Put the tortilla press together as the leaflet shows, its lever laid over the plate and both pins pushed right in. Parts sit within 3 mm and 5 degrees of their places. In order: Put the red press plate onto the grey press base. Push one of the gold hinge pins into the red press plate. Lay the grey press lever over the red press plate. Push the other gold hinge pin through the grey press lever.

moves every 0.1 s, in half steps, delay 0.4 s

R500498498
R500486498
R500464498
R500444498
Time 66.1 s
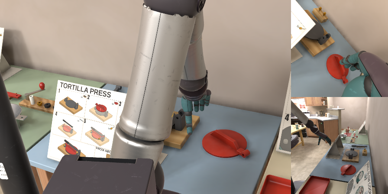C531 R515662484500600500519500598096t515488623i521606624m504606625r487607622l472604602e503543400

R502434498
R500446498
R500466498
hold
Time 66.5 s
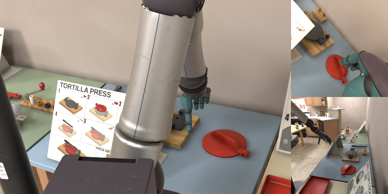C531 R515658484500600500519500598096t515488623i521606624m504606625r487607622l472604602e501542397

hold
hold
hold
hold
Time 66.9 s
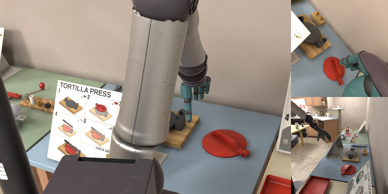C531 R515651484500600500519500598096t515488623i521606624m504606625r487607622l472604602e499541392

hold
R502498498
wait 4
B505503500
B513508500
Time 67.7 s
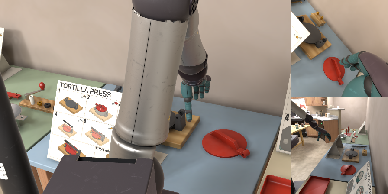C531 R515651484500600500519500598096t515488623i521606624m504606625r487607622l472604602e499541391

B522514500
B530519500
B537524500
B544528500
B550532500
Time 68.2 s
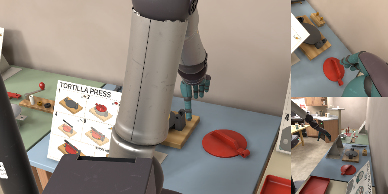C531 R515650486500600500519500598096t515488623i521606624m504606625r487607622l472604602e498541394

B554535500
B557536500
B559537500
B560538500
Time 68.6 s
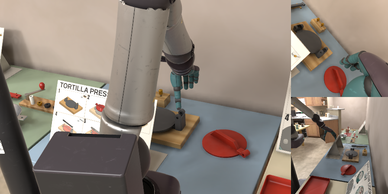C531 R507651505500600500519500598096t515488623i521606624m504606625r487607622l472604602e489541416

B559538500
B557536500
B553534500
B549531499
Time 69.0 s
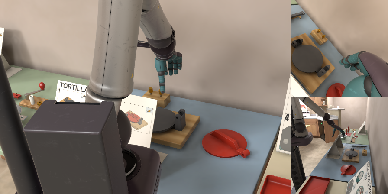C531 R496651532500600500519500598096t515488623i521606624m504606625r487607622l472604602e478541443

R501498494 B543528499
B537524500
B529519500
B521513500
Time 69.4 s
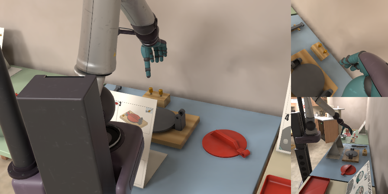C531 R485651559500600500519500598096t515488623i521606624m504606625r487607622l472604602e468541468

B513508500
hold
hold
hold
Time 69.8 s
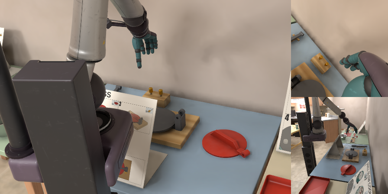C531 R479651573500600500519500598096t515488623i521606624m504606625r487607622l472604602e463541480

hold
hold
hold
hold
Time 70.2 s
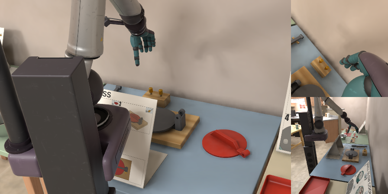C531 R478651576500600500519500598096t515488623i521606624m504606625r487607622l472604602e461541484

hold
hold
Ri501500500r500487501l500497502
Ri502500500m501500500r500460494l502476507
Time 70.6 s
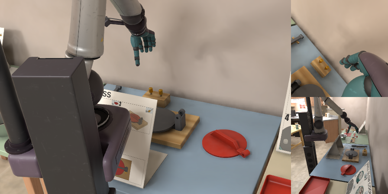C531 R478651576500600500519500598096t515488623i521606624m504606625r487607622l472604602e462541484

Ri502500500m502500500r502440468l506444494
Rm502500500r503450451l507440465
Rr503477455l504464454
Rl501492468
Rl500501486
Rt500502501i500497501m500498500r500500497
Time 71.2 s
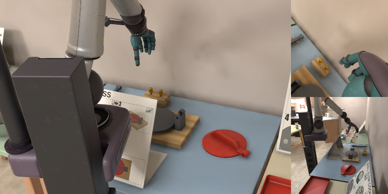C531 R478651576500600500519500598096t515488623i523605624m505606625r487563613l474574609e462541484

R507504495498494498500t500512501i500485501m500488500l501500497
R517514490493486495500t500511501
R536528481484468488500t500513501i501489500m500488500
R554544470475452481500t500512500i501490500m500488500
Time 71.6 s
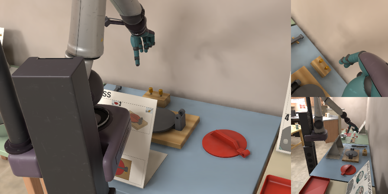C531 R478651576500600500519500598096t515488623i523606624m506606625r490540568l478539563e462541484

R570556462471436478500t500512500i500489500m500488500
R581564457469428478500t500511500i500489500m500488500
R582568452469422480500t500511500i500488500m500488500
R584570450469418482500t500510500i500495500m500489500
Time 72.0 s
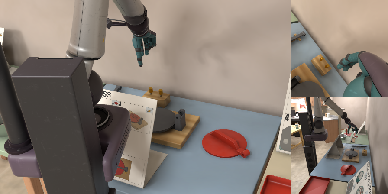C531 R482654575504600495508505600074t515502625i524589626m506592625r490540566l479539560e469543485

R584570448472416484500t500508500i500495500m500495500
R586568448474414487500t500503500m500497500
R586568448477414491500
R588568448479414495500t500501500
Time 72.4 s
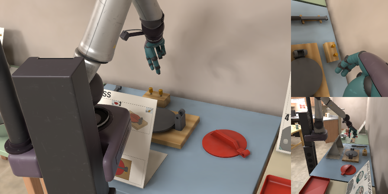C531 R493663568519597483475521595048t515515625i524576626m506578625r490540566l479539560e483550485

R588568448480412499500
R587568446482412502500
R587568446483412506500e569598485
R587568446485412510500
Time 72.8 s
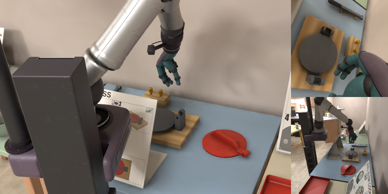C531 R508674560535592482437537568035t515521625i524572626m506572625r490540566l479539560e501562483

R589568445488412514500
R591566445490412517500
R591568445491414519500
R590568447493416523500
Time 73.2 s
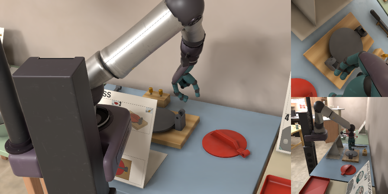C531 R525687551541591493411541519034t515522625i524571626m506571625r490540566l479539560e517582480

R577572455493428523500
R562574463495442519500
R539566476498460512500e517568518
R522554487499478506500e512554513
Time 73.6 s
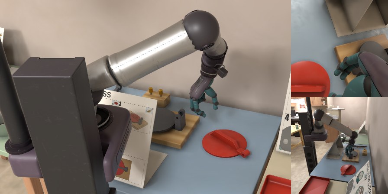C531 R540698542531595507410532471034t515522625i524571626m506571625r490540566l479539560e524597480

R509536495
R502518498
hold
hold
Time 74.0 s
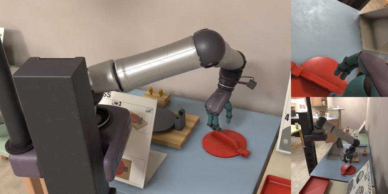C531 R549709537518598512420522445034t515522625i524571626m506571625r490540566l479539560e526607483

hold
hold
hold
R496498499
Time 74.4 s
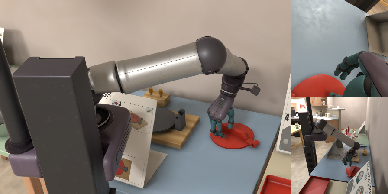C531 R550714536517598512422521441034t515522625i524571626m506571625r490540566l479539560e527611483

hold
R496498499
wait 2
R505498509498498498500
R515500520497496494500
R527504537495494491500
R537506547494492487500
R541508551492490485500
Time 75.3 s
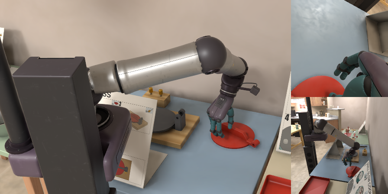C531 R550714536517598512422521441034t515522625i524571626m506571625r490540566l479539560e527611484

R539514547492492485500
R527526533494494489500
R515536518t500506500i500494500m500495500
R505538505
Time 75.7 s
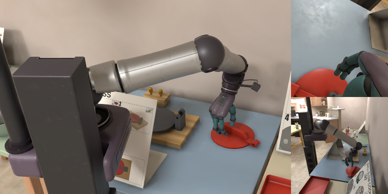C531 R555715543521597510425523438034t515522625i524571626m506571625r490540566l479539560e526614493

R500532500t500506500i500494500m500495500
Rt500505500i500493500m500495500
Rt500505500i500494500m500495500
Rt500505500i500493500m500495500
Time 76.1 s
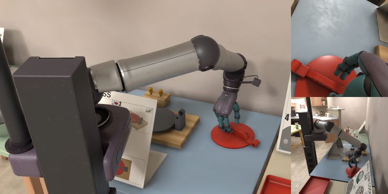C531 R560719548526596508428525435029t515525625i524568626m506569625r490540566l479539560e525619500

R498500498t500505500i500493500m500495500
Rt500501500i500498500m500495500
Rt500502499i499497499m500499500
Rt500512496i498492497m500496498r500500498l500500499
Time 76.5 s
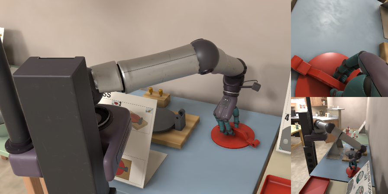C531 R560722548527596508429525435016t515531625i524561626m506563626r490540566l479539560e525620501

Rt502521493i498488496m500492496r500500497l500500497
Rt503526490i497485494m500489494r500500497
Ri497485494r500500497l501500497
Rr500500497l501501497
Rr500500497
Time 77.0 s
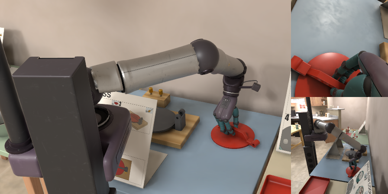C531 R560723548527596508428525435011t515533625i524558626m506559626r490540565l479539559e525621501

Rr500500497l500500498
Rr500500497l500500498
R500492500500500500500
R500484500497500505500
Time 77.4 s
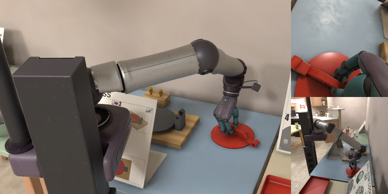C531 R560723548527596508428525435009t515534625i525558626m507559625r490540561l479540555e525621501

R500466502491508511500r499501498l500501498
R500444502486522518500
R499424504485540522500e492518529
R495406505483556526500m498489495r500502499l500501499
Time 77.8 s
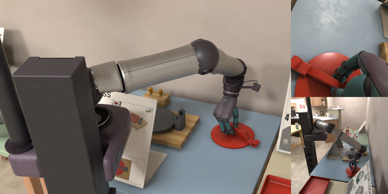C531 R560723548526596508428525435009t515534625i525558626m507559625r491540558l479540553e525621501

R485402508485570524500
R471404512487580520500
R456412516490584514500
R440418518491588509500
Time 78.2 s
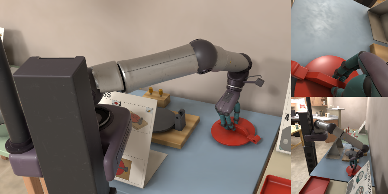C531 R560716548518598500420515441009t514535624i525557626m507559625r490540557l478541551e524622505

R428428522493588505500e519444417
R419440525492590503500
R413452528492590501500t505524491r500501500
R407466529492590499500
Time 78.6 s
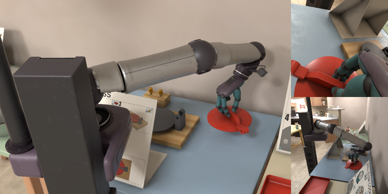C531 R555700550502599486401500485009t514535624i524557626m506559625r490542556l478542551e525620502

R401476532492590499500
R397486530492590497500
R397490532492590497500
R395494531489590495500
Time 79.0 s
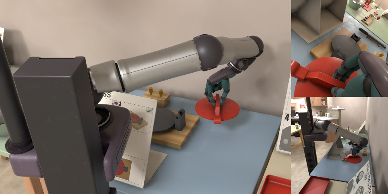C531 R542691554493598483406500535009t514535624i524557626m506559625r490542556l478542551e526609487

R395494532489590495500
R393496531489588493500t506524490
R393496531489588491500
R393498531488588489500
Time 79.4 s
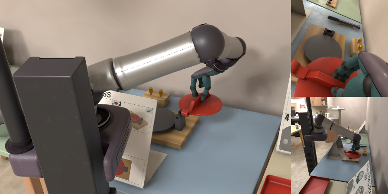C531 R526690560486597482435505576009t515535624i524557626m506559625r490543556l478542551e523596477

R399500530488584489500
R409500527490578489500
R420500523491570491500
R430508520493562491500
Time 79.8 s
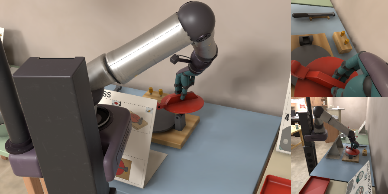C531 R509690565481597483480513597008t515535624i525557626m506559625r490543556l478542551e514578483

R438516517493554491500
R455522512495540493500
R473522508495524495500
R490516501
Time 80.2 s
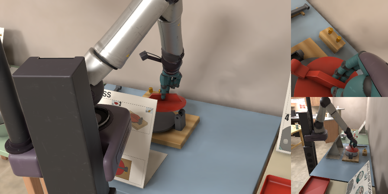C531 R494691570479597486524519595008t515535624i525558626m506559625r490543556l478542551e494561505

hold
R500500498
hold
hold
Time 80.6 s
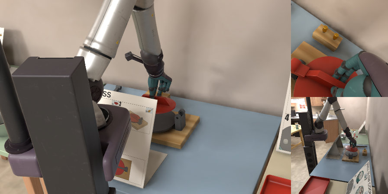C531 R487695573479597488545521587008t516535624i525558626m506559625r490543556l478542551e481559519

R503504504
R507514505
R507524505
R505530503
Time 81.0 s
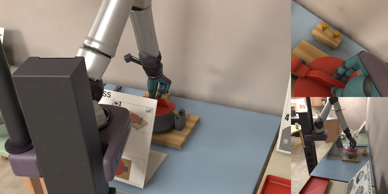C531 R487696572480597487546521586008t516535624i525558626m506559625r490543556l478542551e481560520

R502528500
R500524500
R500516498
R500510500
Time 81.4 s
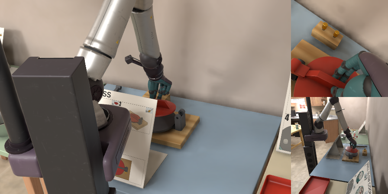C531 R487700573479597487546521586008t516535624i525558626m506559625r490543556l478542551e483563522

R500506500
R500502502
R503500504
R503500506
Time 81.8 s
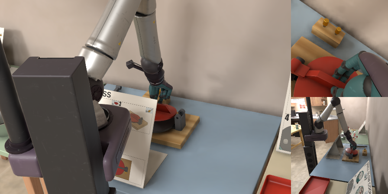C531 R487704574480597487546521586008t516535624i525558626m506559625r490543556l478542551e485566525

R503500504
R502502500504502499500
R499504494510502499500
R496508488516504496500e524516495
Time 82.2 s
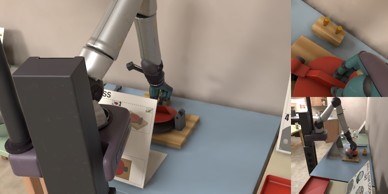C531 R488706574480597487546521586008t516535624i525558626m506559625r490543556l478542551e485567526

R494512485521504493500e531526494
R491516481525504493500e536532497
R492514485523504493500
R492510489
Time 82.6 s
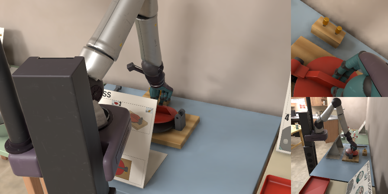C531 R488707575480597489546519587008t515535624i525558626m506559625r490543556l478542551e487568526

R495506495508502499500t504524491i496484494
R497504496
hold
R500498498
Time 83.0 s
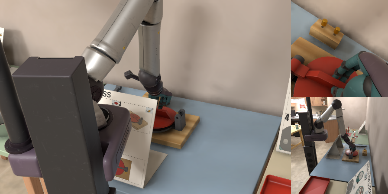C531 R487710573484599503549505587008t516535624i525558626m506559625r490543556l478542551e493574525

hold
hold
R500502498t502513496i499492497m500495498
Rt500501500i500500501m500499500
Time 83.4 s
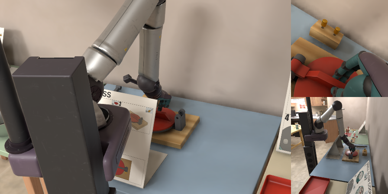C531 R487711572484599505549503587009t515534625i524557626m506558625r490543556l478542551e494575526

Rt500498500i500502500m500502500
Rt500496500i500504500m500504500
Rt500492500i500511499m500510500r500499502l500499501
Rt500493499i499510499r500498504l501498505
Rt500496499i499506499m500504500r500499503l500499504
Ri500500499r500499506l501498504
R500488498t500501500l500499504
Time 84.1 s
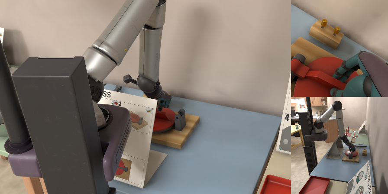C531 R487712572484599505549503587016t515531625i524561626m506562625r490543556l478542551e494575526

R500472500502498498500r500499505l501500504
R497454508501496492500r500500502
R495438521502490482500r500500502
R490440544502482467500t500497500i500503500m501503500l500500501
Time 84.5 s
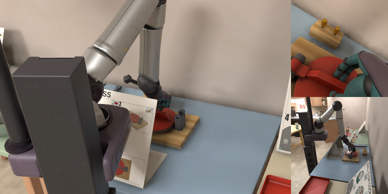C531 R487712572484599505549503587027t515525624i524568625m506568625r490541563l479539557e494575526

R485454567503474449500
R481472585501468435500
R477484598500466425500
R478492602495466420500e327536596
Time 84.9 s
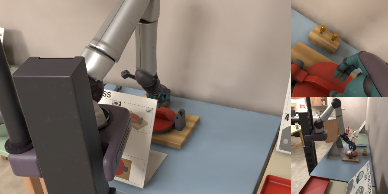C531 R487705574490599505546500589026t515526624i524568625m506568625r490540566l479540559e490570525

R478496604493468416500e324552587
R478498604488472415500e324568575
R478498604486474415500e325582562
R480500604482478416500e333596551
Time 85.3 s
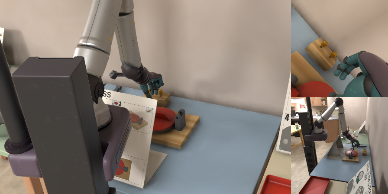C531 R485700589524597507528486595032t515523624i524570625m507570625r490540566l479539560e467567537

R482504601481482418500e350610541
R484514591482486426500e380616535
R486530573484490440500e415614530
R493540549488494457500
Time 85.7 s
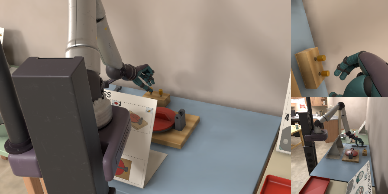C531 R483699608568573508502487599032t515523624i524570625m507570625r490540566l479539560e433580552

R498542527493498475500
R499532510
R500520500
hold
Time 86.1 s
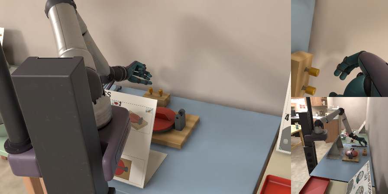C531 R481702622589544507493498600032t515523624i524570625m507570625r490540566l479539560e416597557

hold
R502500498500498500500
hold
R502498498
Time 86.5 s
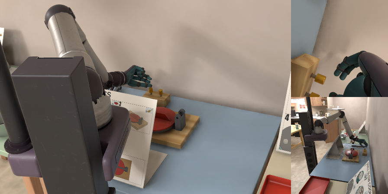C531 R481706623592540507493500600032t515523624i524570625m507570625r490540566l479539560e415603559

hold
hold
hold
R504498497
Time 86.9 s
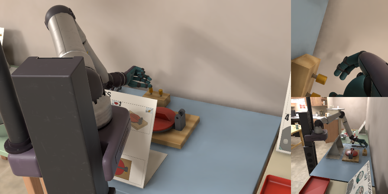C531 R481706623592540508492500600032t515523624i524570625m507570625r490540566l479539560e415603559

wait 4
R502510498
R504520497500502500500
R504534497
R502538500t500505500i500496500m500495500
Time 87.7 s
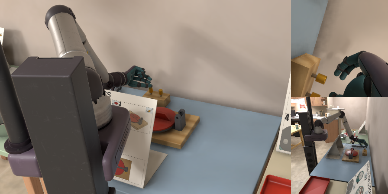C531 R482706623592540508492500600032t515523624i524570625m507570625r490540566l479539560e415603559

R502538498
R502530498t500505500i500496500m500495500
Rt500504500i500496500m500495500
R502508498t500504500i500496500m500495500
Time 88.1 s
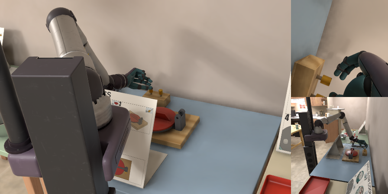C531 R482710623592540507493500600030t515524624i524570625m507569625r490540566l479539560e416607560

Rt500504500i500496500m500495500
Rt500504500i500496500m500495500
Rt500499500i500496500m499500500
Ri500496500
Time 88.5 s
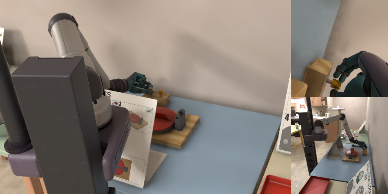C531 R482714623592539507493500600018t515530624i524564625m507562625r490540566l479539560e416611561

Rt500505499i499499500m500497499
Rt501514497i499497499m500493498r500500498l500500498
Rt502520494i499494497m500490496r500500497
Rt502520494i499492497m499490496l501500497
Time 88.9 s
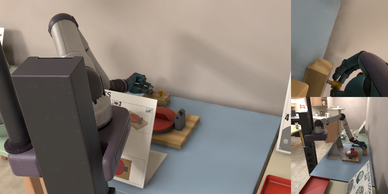C531 R482714623592539507493500600016t515529625i524560625m506561626r490540566l479539560e416611561

Rt502519493i499491497m499489495r500500497
Rr500500497l501501498
R502494498l500500498
R502484498r500500497l500500498
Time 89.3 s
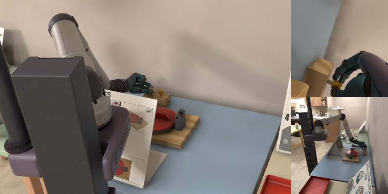C531 R482714623592539507493500600012t515533624i524560625m506560626r490540564l479539557e416611561

R502468498
R502450498r500500497l500501498
R499438496
R499432492503504506500
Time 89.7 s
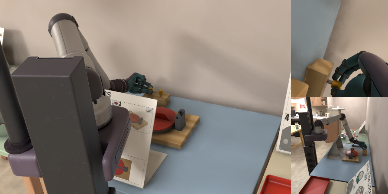C531 R482714623592540507493500600012t515533624i524560625m506560626r491540561l479540555e416611561

R493438481506512515500r499501499l500501498
R487450467514522528500
R482464454520534542500
R478478442525544551500r500501499
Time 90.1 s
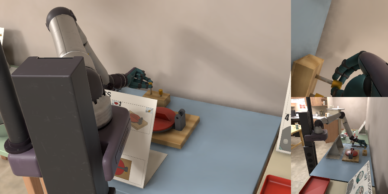C531 R482706623592540507493500600012t515533624i524560625m506560626r491540558l479541553e416605559

R475486433528552555500
R474492429530556556500
R474494427532560554500t502518494r500502499
R476494427531562552500
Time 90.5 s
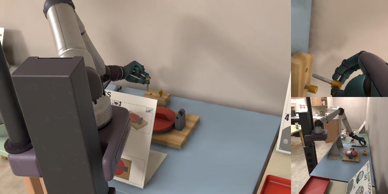C531 R479699617584554499506492599012t515533624i524560625m506560626r490541557l478541551e417593556

R474496427533566548500
R474496425532568544500
R474498425532570540500
R473498423529572538500e519466477
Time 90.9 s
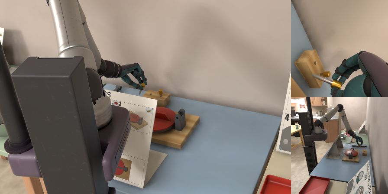C531 R473699604557581487546482587012t515533624i524560625m506559626r490543556l478541551e424580551

R473498423529574534500
R473498423528576530500
R471500423528578526500
R471500421526580525500
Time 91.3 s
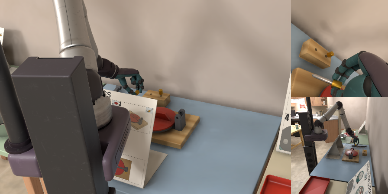C531 R468699592530594487579483559012t515533624i524560625m506559626r490543556l478541551e428573547

R471502421525580521500
R471500421525582517500
R472504425522580511500e499490490
R472510431519574507500
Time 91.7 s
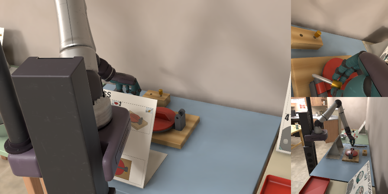C531 R462700580509599495598492517012t515533624i524560625m506559626r490543556l478541551e430568543

R479522446513560506500
R487536465509544505500
R496544484505526503500
R501542496
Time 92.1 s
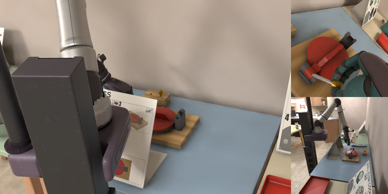C531 R456700568502600506596500471012t515533624i524560625m506559626r490543556l478541551e430566541

R502530500
hold
R502506498500500500500
R502500500
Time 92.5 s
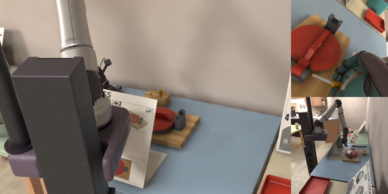C531 R455707564501599510588504453012t515533624i524560625m506559626r490543556l478541551e430570545

hold
hold
R505502503502498500500
R509504507502496500500
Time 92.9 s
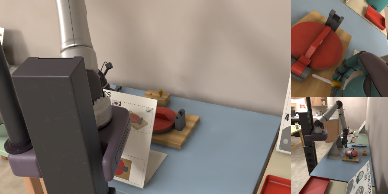C531 R455709565501599510588504452012t515533624i524560625m506559626r490543556l478541551e430572546

R509506509
R509504509
R507504507500498500500
R507504505
R505506503
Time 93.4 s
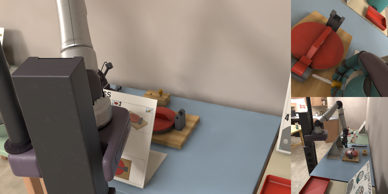C531 R455710566501599511588504453012t515533624i524560625m506559626r490543556l478541551e430573547

R502508502
R500512500
R500514498
R502516498
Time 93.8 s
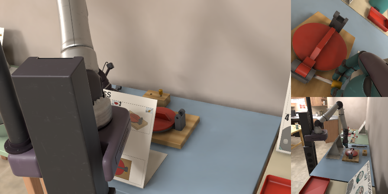C531 R456710567501599510589504454012t515533624i524560625m506559625r490543556l478541551e430574548

R502516500i498491497m500488494
R502514500
R502510502
hold
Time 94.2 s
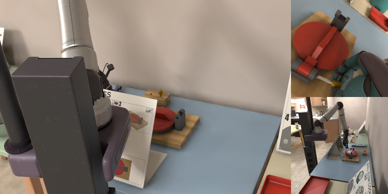C531 R456713567501599511589504454012t515533624i524560625m506559626r490543556l478541551e430576549

hold
hold
R504502501504498497500
R507504507508498497500
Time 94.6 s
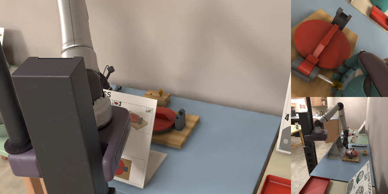C531 R457715568501599511589504454012t516533624i524560625m508559626r490543556l478541551e430578550

R510504513508498497500e478510503
R513504518508500497500e484510504
R513502520
R513500520
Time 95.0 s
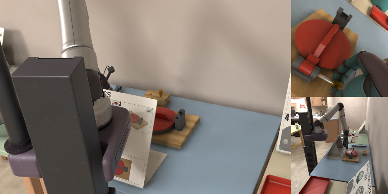C531 R457715568502599512589503455012t516533624i524560625m508559626r490543556l478541551e428578551

hold
hold
R502500502
hold
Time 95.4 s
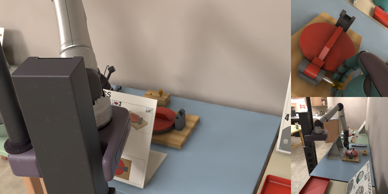C531 R459716571504599516589504455012t516532624i524560625m508559626r490543556l478541551e427579551

hold
hold
Rt501509498i499496499m499494498
Rt499500500i500499500m500499500
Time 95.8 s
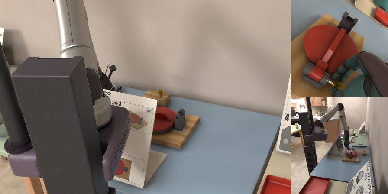C531 R459716573504599516589504455012t516532624i524560625m508559625r490543556l478541551e427579551

Rt500498500i500502500m500502500
Rt500496500i500504500m500504500
Rt500495499i500507500m500509499r500499502l500499501
Rm499507499r500496504l501497503
Rt500498500i500503500m499504500r500499505l500498505
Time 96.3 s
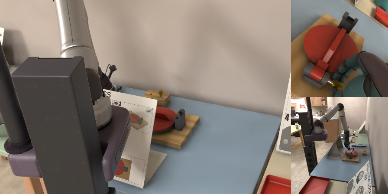C531 R459716573504599516589504455014t516531625i524560625m508560626r490543556l478541551e428580551

Rm499500500r500499503
R499498492r500501504l500500502
R494498483t500501500l501500502
R488498473r500501503
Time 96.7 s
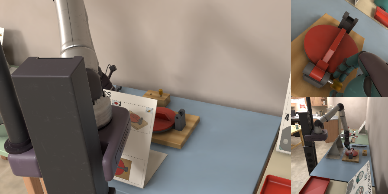C531 R459716573504599516589504455026t515526624i524567625m507567625r490542558l478540552e428580551

R483500464r500500502l500500502
R477500465l500500502
R469498478r500499501
R469496494r500499501
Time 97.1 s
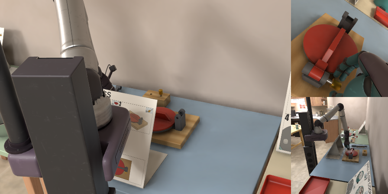C531 R459716572504599516589504455027t515526624i524567625m506568625r490541563l479539557e427579551

R475496507
R488498514
R496500515r500500501
R504500514
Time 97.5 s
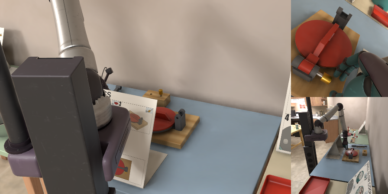C531 R454716567504599516589504455026t515526624i524567625m506568625r490541565l479539559e424578550

R508498513
R508498513
R508498511
R507500509
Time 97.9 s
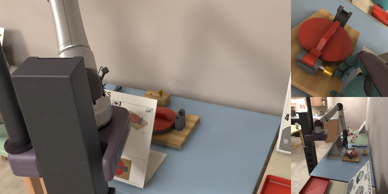C531 R452715569504599516589504455026t515526624i524567625m506568625r490540566l479539559e424579550

R507500507
R505498505
R505498503
hold
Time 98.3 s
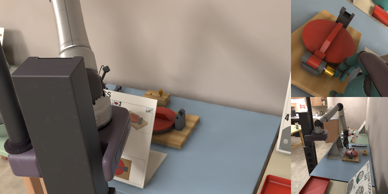C531 R453715572504599516589504455026t515526624i524567625m506568625r490540566l479539559e425579551

hold
hold
R499494496
R499486494500498500500
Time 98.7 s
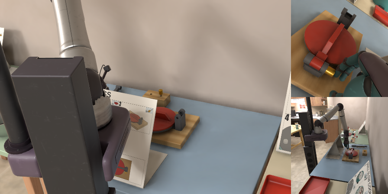C531 R454715573504599516589504455026t515526624i523567625m506568625r490540566l479539559e426579551

R499464492500496502500e499470478
R501444496501490504500t500496500i501505500m500504500
R511428507501476508500i500504500
R521422521504460514500
R529430536504442518500
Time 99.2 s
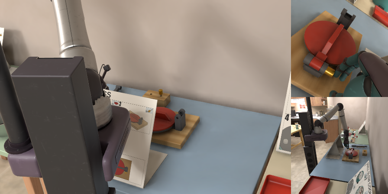C531 R453714573504599516589504455026t515526624i524567625m506568625r490540566l479539559e426579550

R535440546507430519500
R533450550506420517500
R531456552508416513500e537462461
R523462553507414507500e522474471
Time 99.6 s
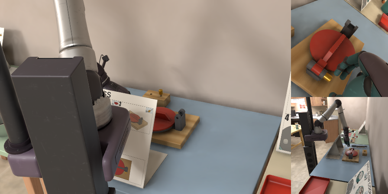C531 R455703575496599517595509469034t515522624i524571625m506571625r490540566l479539559e429569544

R516466554508416503500
R506474556508420499500
R499480553508426497500
R491488552505426495500
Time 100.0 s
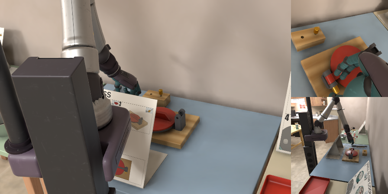C531 R460694584478597514596519520034t515522624i524571625m506572625r490540566l479539559e438559534

R488490556505424493500
R482490563507418491500
R477492568507416489500
R473494568506414487500
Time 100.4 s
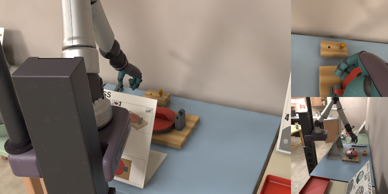C531 R460691593475597506578516560034t515522624i524571625m506572625r490540566l479539559e441558534

R471496569506414487500
R469500567506414487500
R468504563506414487500
R465510557506414487500
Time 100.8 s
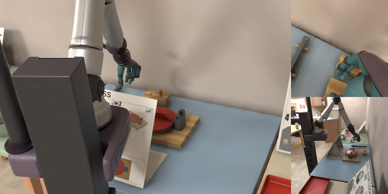C531 R457690603480598497543511590034t515522624i524571625m506572625r490540566l479539559e455561535

R462516550505414489500
R459524542505414491500
R454534533505414493500e549572536
R451542525507416495500
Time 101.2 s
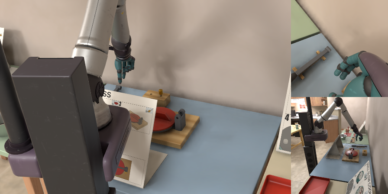C531 R452691614490599492496508600034t515522624i524571625m506572625r490540566l479539559e466567538

R448550519508416497500
R448554515508416501500
R447560513510418503500
R451564511511426505500
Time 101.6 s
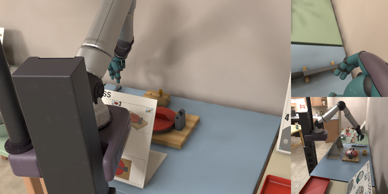C531 R445696620500600492449507586034t515522624i524571625m506572625r490540566l479539559e474578544

R461568507509440505500
R472566504507460505500
R484556500505478503500
R494538499502490502500
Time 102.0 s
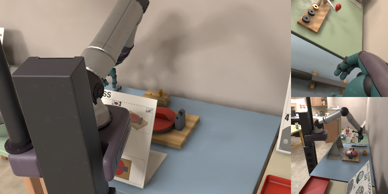C531 R437705623502600496418504558034t515522624i524571625m506572625r490540566l479539559e478590549

hold
hold
R500500498
hold
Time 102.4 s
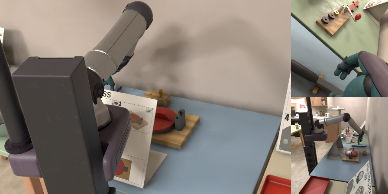C531 R432715624500600500407500538034t515522624i524571625m506572625r490540566l479539559e480605553

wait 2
R500508498
R500516500
R500528500500500502500
R500534500t500506500i500496500m500495500
R500532498
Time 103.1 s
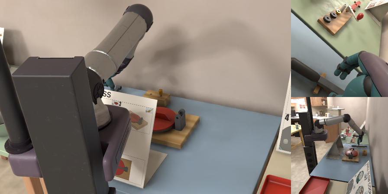C531 R432717624500600500407500537034t515522624i524571625m506572625r490540566l479539559e480607554

R500526498500502500500t500506500i500496500m500495500
Rt500505500i500495500m500495500
Rt500504500m500495500
R500502498t500504500i500495500m500495500
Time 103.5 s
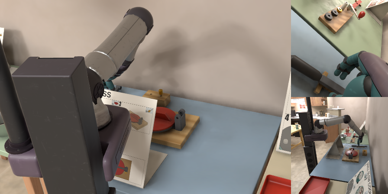C531 R432722624499600500407499537029t515525624i524569625m506569625r490540566l479539559e480612555

Rt500504500i500495500m500495500
Rt500504500i500495500m500495500
Rt500499500i500495500m500500499
Rt500508498i499497499m500497498r500500499
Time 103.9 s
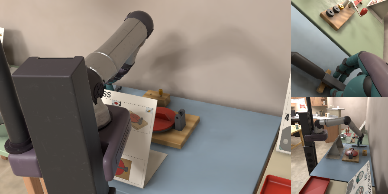C531 R432724625500600500407500537018t515531624i524564625m506563625r490540566l479539559e480613555

Rt501516495i499495498m499493497r500500497l500501498
Rt502522492i498492496m499490496l501500497
R502498498r500500497l501501497
Ri498490497m500490496r500500497l501501498
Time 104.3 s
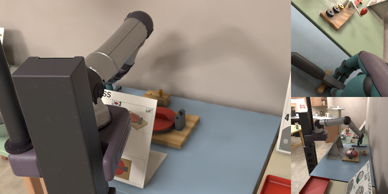C531 R432724625500600500407500537014t515531625i524560626m507561625r490540566l479539559e480613555

Rl500500498
R500492498r500500497l500500498
R500484498
R502464498500500502500i499490496r500500497l500501498
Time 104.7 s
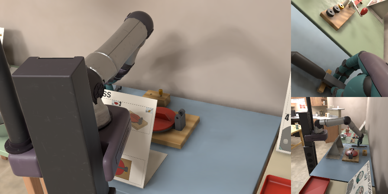C531 R432724624500600500407500537011t515534624i523560625m506560625r490540562l479540556e480614555

R504436497501502504500
R513414490501508506500
R525404476499520506500r499501498l500501498
R543414458497538505500
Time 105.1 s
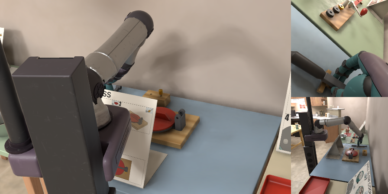C531 R432723624499600500407500537011t515534624i523560626m507560625r491540559l479540553e480612555

R560432439495556505500
R576452423492570503500m498489495r500502499
R585464416490578501500
R589468411488582500500
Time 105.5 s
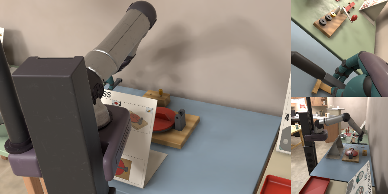C531 R435709622496600500411497546011t515534624i524560625m507560625r490541557l478542551e485600549

R589470411488584500500
R589472411486584498500
R589472411486584498500
R589472411485582496500
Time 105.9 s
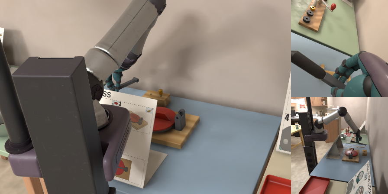C531 R448702609495600497438499578011t515534624i524560625m505560625r490543556l478542551e493585536

R589472411485582494500
R587472411485582492500e433424469
R585474414485580492500e417428481
R576482423485574492500e419444495
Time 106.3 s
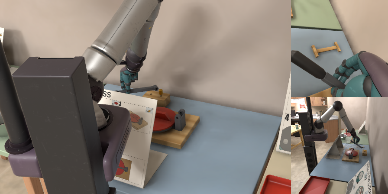C531 R461698596493599493476505597011t515534624i524560625m505560625r490543556l478542551e493575527

R566496436487560494500e431466510
R546508455489544493500e458488516
R528518472e486504518
R512518486495512497500e502512514
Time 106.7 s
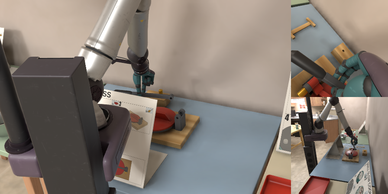C531 R477694580491599488527514595011t515534624i524560625m505560625r490543556l478542551e481560520

R503512494e504510512
Re501506506
Re499502504
Re498500502
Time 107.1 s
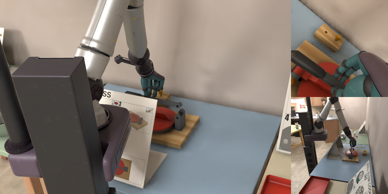C531 R483696574491598485546518587011t515534624i524560625m505560625r490543556l478542551e478559522

Re498500500
Re496500501
hold
hold
R500504502
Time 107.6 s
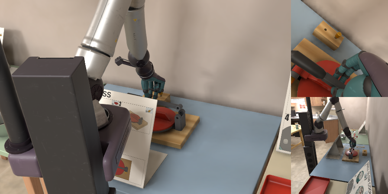C531 R483697574492598484547518587011t515534624i524560625m505560625r490543556l478542551e478560523

R501510504
R501516504
R500518502
R500516500
R500512500
R502508500
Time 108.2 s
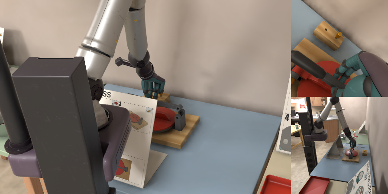C531 R483699574492598484546518587011t515534624i524560625m505560625r490543556l478542551e479561524

R502506502
R503504504
R503502504
R502502502502500500500
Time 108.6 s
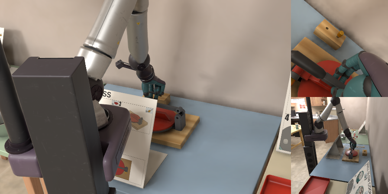C531 R483702575492598484547518587011t515534624i524560625m505560625r490543556l478542551e482564525

R502504500504500497500
R499508494509498495500
R497510490515498492500t501519493i498489496m500490496
R494512487522496487500
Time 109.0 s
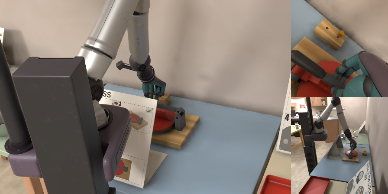C531 R484702576492598484547518587011t515534624i524560625m505560625r490543556l478542551e482565525

R494512487528496486500
R492510489525498489500
R495510493517498492500
R495508497510500497500
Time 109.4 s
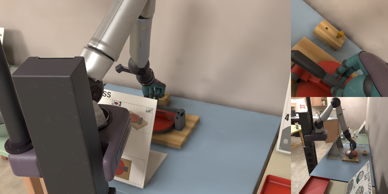C531 R484704575495599489546512588011t516534624i524560625m506560625r490543556l478542551e488568524

R497506496
R498502498502500500500
R500500498
hold
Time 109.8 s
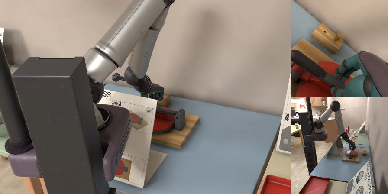C531 R483706574502600502545498589011t515534624i524560625m506560626r490543556l478542551e499575520

hold
R500500498t500515495i498492497m500493497
Rt500505499i499497499m500497499
Rt500499500i500501500m500501500
Rt500497500i501503500m500503500
Rt500495500i500505500m500505500
Rt500493500i500507500m500508500r500498504l500499504
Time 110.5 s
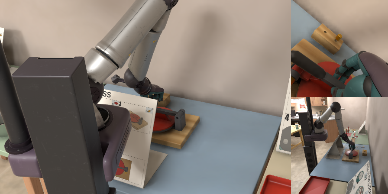C531 R483707574502600503545497589012t515533625i523560625m506560626r490543556l478542551e500577520

Rt500495500i500504500m500505500r500499504l500499503
Rt500498500r500498507l501498506
R500496498l500499503
R500482498r500499505l500500503
R501464504499502496500r500500502l500500502
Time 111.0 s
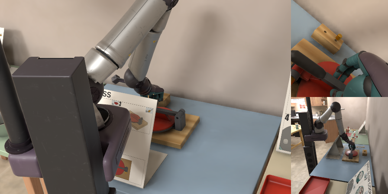C531 R483707574502600503545497589025t515527625i523567625m506567626r490542558l478541553e501578520

R503448522494504487500r500500502
R506440544487506476500t500497500i500503500m500503500e396434538
R510452575478510461500l501500501e375458576
R514470601471514448500e369494603
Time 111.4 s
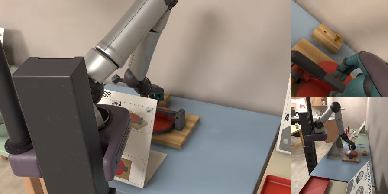C531 R483707574502600503545497589027t515526625i524567625m506568626r490540564l478540557e500577520

R515490623463518436500e374538626
R516502635456520431500e385580635
R516508635451522434500e401616633
R518514629449522436500e412644625
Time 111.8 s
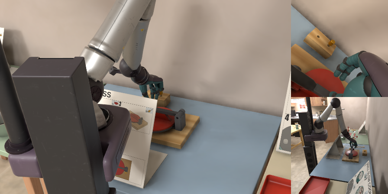C531 R486698582517598495548496587031t515524625i524570625m506570626r490540566l479539559e482568529

R515526611452522446500
R514540589462518457500
R510546557474512471500
R508544529485506482500
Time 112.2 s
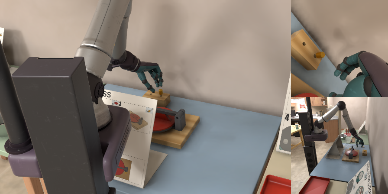C531 R490697601546585473555497583032t515523625i524570625m506571626r490540566l479540559e468577546

R505530509
hold
hold
R502502498500500500500
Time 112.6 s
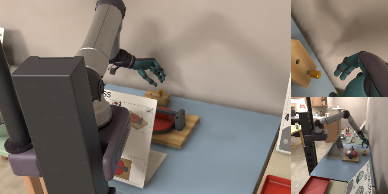C531 R492702616560562450564500577032t515523625i524570625m506571626r490540566l479540559e457602561

hold
hold
R502510498
R502522498500502500500
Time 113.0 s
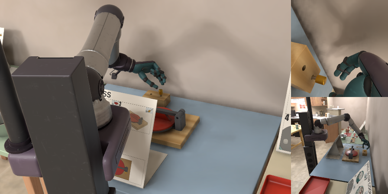C531 R493705618562558447565500576032t515523625i524570625m506571626r490540566l479540559e456608563

R504536497
R502540500t500507500i500495500m500494500
R502538498
R502530500t500506500i500495500m500494500
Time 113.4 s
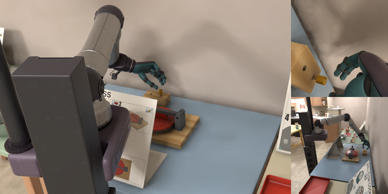C531 R493706618562558447565500576032t515523625i524570625m506571626r490540566l479540559e456610563

R502518498t500505500i500495500m500494500
Rt500505500i500495500m500494500
Rt500505500i500495500m500494500
Rt500500499i500495500m500499499
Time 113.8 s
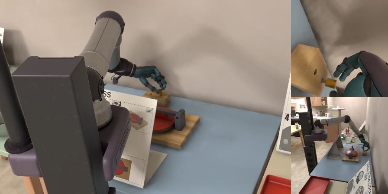C531 R493713618562557446565500576022t515529625i524566625m506565626r490540566l479540559e455615564

Rt500506498i500498499m500497498
Rt501514496i499496498m500494497r500500498l500500499
Rt502520493i498493497m500491496r500500497l500500497
Rt502520493i498492497
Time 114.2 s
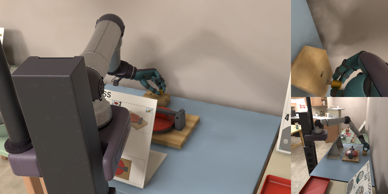C531 R493714618562558446565500576014t515532625i524561626m506560626r490540566l479540559e455616564

Ri498491497m499490496r500500497l501500498
Rt502518494r500500497l501501498
Ri499491497l500500498
Rr500500497l500500498
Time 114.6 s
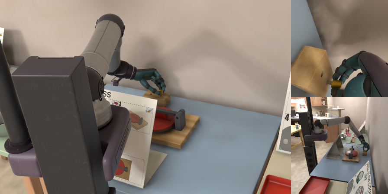C531 R493714618562558447565500576012t515534624i524561625m506560625r490540564l479540558e455616564

R502494498
R500486498r500501497l500501498
R502468498
R502450498
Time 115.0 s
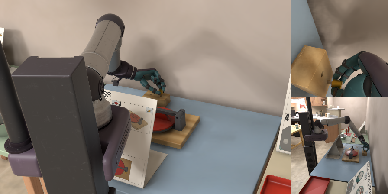C531 R493714618562558446565500576011t515534624i524561625m506560625r490540560l479540554e455616564

R507434495502502502500m500491496r499501499l500501498
R515428490505504507500
R538428481510508517500
R568436466518516532500r500501499
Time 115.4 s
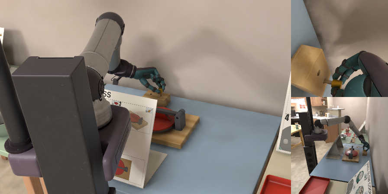C531 R493710618562558447565500576011t515534624i524561625m506560626r490541558l479541552e455613564

R594446453526528543500
R613456440534538554500
R614466430536546558500
R604472421538552557500
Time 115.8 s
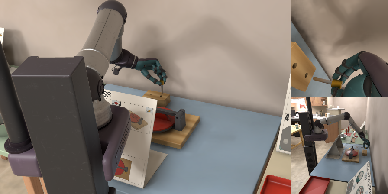C531 R498700616555565447568502573011t515534624i524561625m506560626r490542557l478542551e462600559

R587478413538558555500
R570482406537562551500
R552488396535564548500
R537492388535566546500e567456384
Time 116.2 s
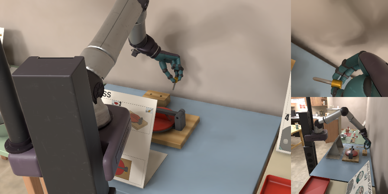C531 R515695605519586453582512556011t515534624i524561625m506560626r490542556l478542551e483587544

R526496381534568544500
R520498378536570540500
R514500379537572537500
R507500378537572535500
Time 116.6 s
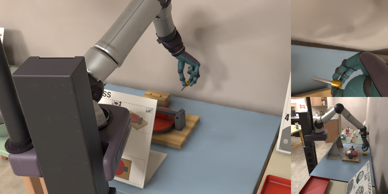C531 R522693592484594470591526533011t515534624i524561625m506560626r490542556l478542551e495581530

R498504381539572535500
R486506383539572533500
R469512389541570533500
R451514396543570531500
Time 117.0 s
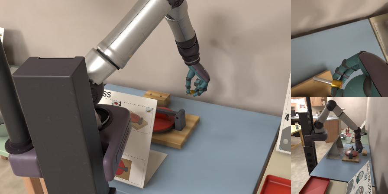C531 R525693571455589507589545500011t515534624i524561625m506560626r490542556l478542551e505572505

R434520400545568532500
R417526406545568534500
R407532414545562534500
R405536426543556532500
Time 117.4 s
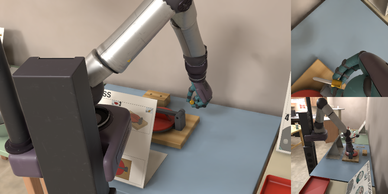C531 R521694554450574546574563479011t515534624i524561625m506560626r490542556l478542551e507569484

R420542444538544527500
R443550465527532521500
R468552484516518514500
R486546498
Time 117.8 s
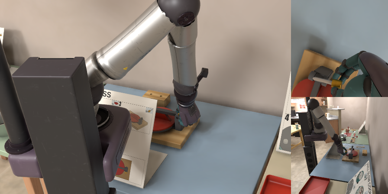C531 R507698541462549578551582474011t515534624i524561625m506560626r490542556l478542551e510573466

R496532503
hold
R498506500
hold
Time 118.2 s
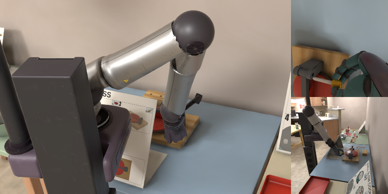C531 R500705537469536588540589478011t515534624i524561625m506560626r490542556l478542551e515584458

hold
hold
R500500500
R500500502
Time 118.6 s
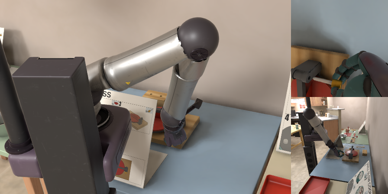C531 R500708538469535589539589478011t515534624i524561625m506560626r490542556l478542551e518588459

R501500506
R501498510
R504498512
R504498514t501517494i498490497r500501499
R504500514502500500500
R504500514
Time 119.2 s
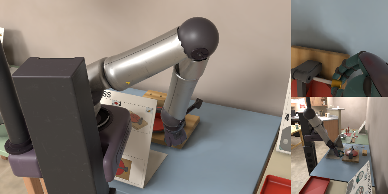C531 R501708538469535588539589478011t515534624i524561625m506560626r490542556l478542551e518588459

R504500512
R503498508
hold
hold
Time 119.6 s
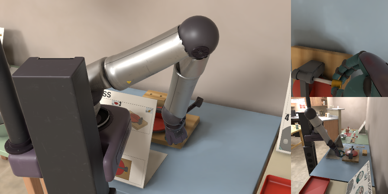C531 R502708541469535589539589479011t515534624i524561625m506560626r490543556l478542550e518589461

hold
hold
hold
R498500500
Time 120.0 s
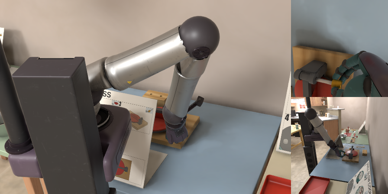C531 R502708542469534589539590479011t515534624i524561625m506560626r490543556l478542550e519589462

hold
R496500501
hold
hold
R498500500
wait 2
R501496504496500501500
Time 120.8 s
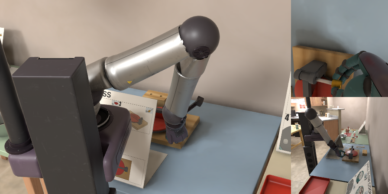C531 R502708542469534589539590479011t515534624i524561625m506560626r490543556l478542550e519589462

R503494508492500503500
R508494513
R511496521494500503500
R514498526
R517500532
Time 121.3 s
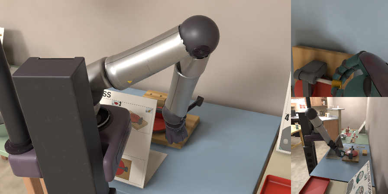C531 R502708542469536588539589477011t515534624i524561625m506560626r490543556l478542550e518588464

R517500532
R514500530
R511498523
R508498517
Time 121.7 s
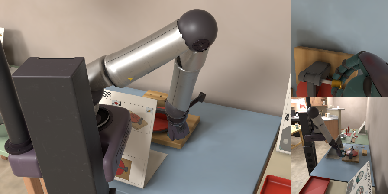C531 R504708546469537587538589475011t515534624i524561625m506560626r490543556l478542550e518586468

R506498513
hold
hold
hold
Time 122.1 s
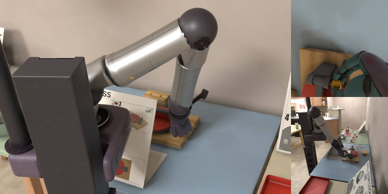C531 R506708550469538587537589475011t514534624i523560625m506560626r490543556l478542550e519587471

R501498506
R498498500t502513496i499493497m500493497
R498498498t501505499i500498499m500498499
Rt500499500i500501500m500501500
Rt500497500i500503500m500503500
Rt500495500i500505500m500505500
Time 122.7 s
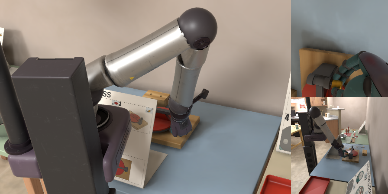C531 R507708550469538587537589474011t514534624i523560625m506559625r490543556l478542550e519587471

Rt500494500i500507501m500508500r500498504l500499504
Rt501496500i501507501m500506500r500499503l500499503
Ri501506501m500502500r500498506l501498506
R498500498i501505500r500499504l500500503
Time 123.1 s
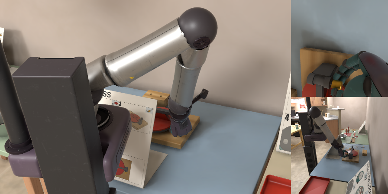C531 R506708550469538587538589475015t514531624i523562625m506561626r490543556l478542550e519587471

R493500493i501503500l500500503
R490500483r500500502l500500502
R482500472i500497500r500500502
R479498465i500496500r500500502
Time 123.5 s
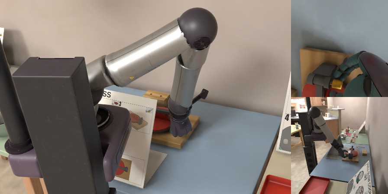C531 R506708549469538587538589475027t515526624i523569626m506568626r490541561l478540555e519587470

R476492469r500500502l500500501
R475484477r500500502
R479478493
R482478504l501499501
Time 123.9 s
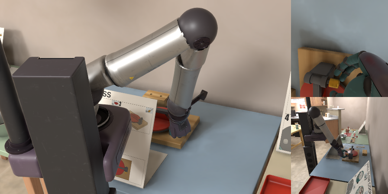C531 R505708547469537587538589475028t515526624i524570626m506568626r490540564l478540558e518586469

R489482512
R498490514
R504496514
R506498513
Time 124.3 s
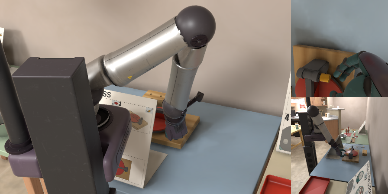C531 R502706543469538587538589475026t515526624i524568626m506568626r490540566l478540559e517584468

R504500512
R503500508
hold
R501498504
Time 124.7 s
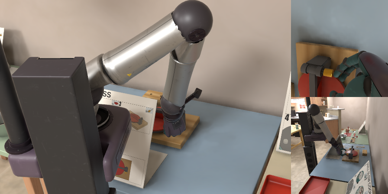C531 R501704545469538587538589475026t515526624i524567626m506568626r490540566l479539560e516581470

hold
hold
R500496500
R501490496
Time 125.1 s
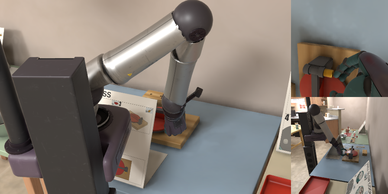C531 R501704547469538587537589475026t515526624i523567625m506568626r490540566l479539560e516582471

R503472492500498498500
R509448489499496496500t500494500i501507500m500506500
R515418494497490492500t500487500i500515500m500513500
R522394501496484488500i500512500
R528382514494476483500e429438427
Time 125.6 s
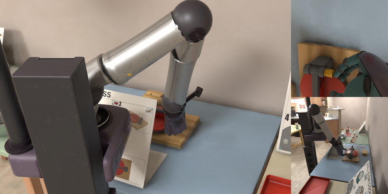C531 R502703546469538587538589475026t515526624i524567626m506568626r490540566l479539560e515580469

R527386521491472479500i500501500e434446442
R523406523493474481500e449460465
R517430520494480485500e466476476
R510460511497488490500e484490484
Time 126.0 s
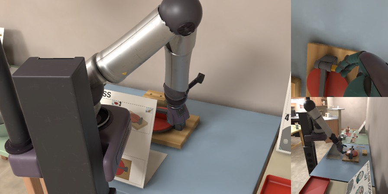C531 R505687546465542584545586476051t515514624i524581626m506580626r490540566l479539560e506570458

R505480505e495496491
Re499500496
hold
R498500500
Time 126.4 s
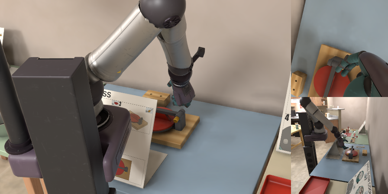C531 R508675549459549577556580478053t515513624i524581626m506580626r490540566l479539560e498565454

hold
hold
hold
hold
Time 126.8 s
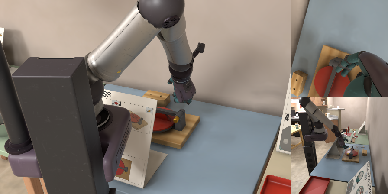C531 R508674549459549576556580479053t515513624i524581626m506581626r490540566l479539560e498565453

hold
hold
hold
hold
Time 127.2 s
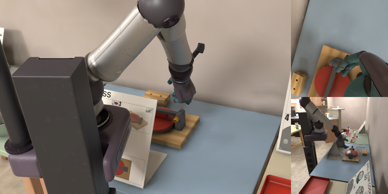C531 R508674549459549577556580479053t515513624i524581626m506581626r490540566l479539560e498565453

hold
hold
hold
hold
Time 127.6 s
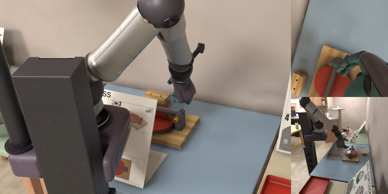C531 R508674549459549577556580479053t515513624i524581626m506581626r490540566l479539560e498565453

done
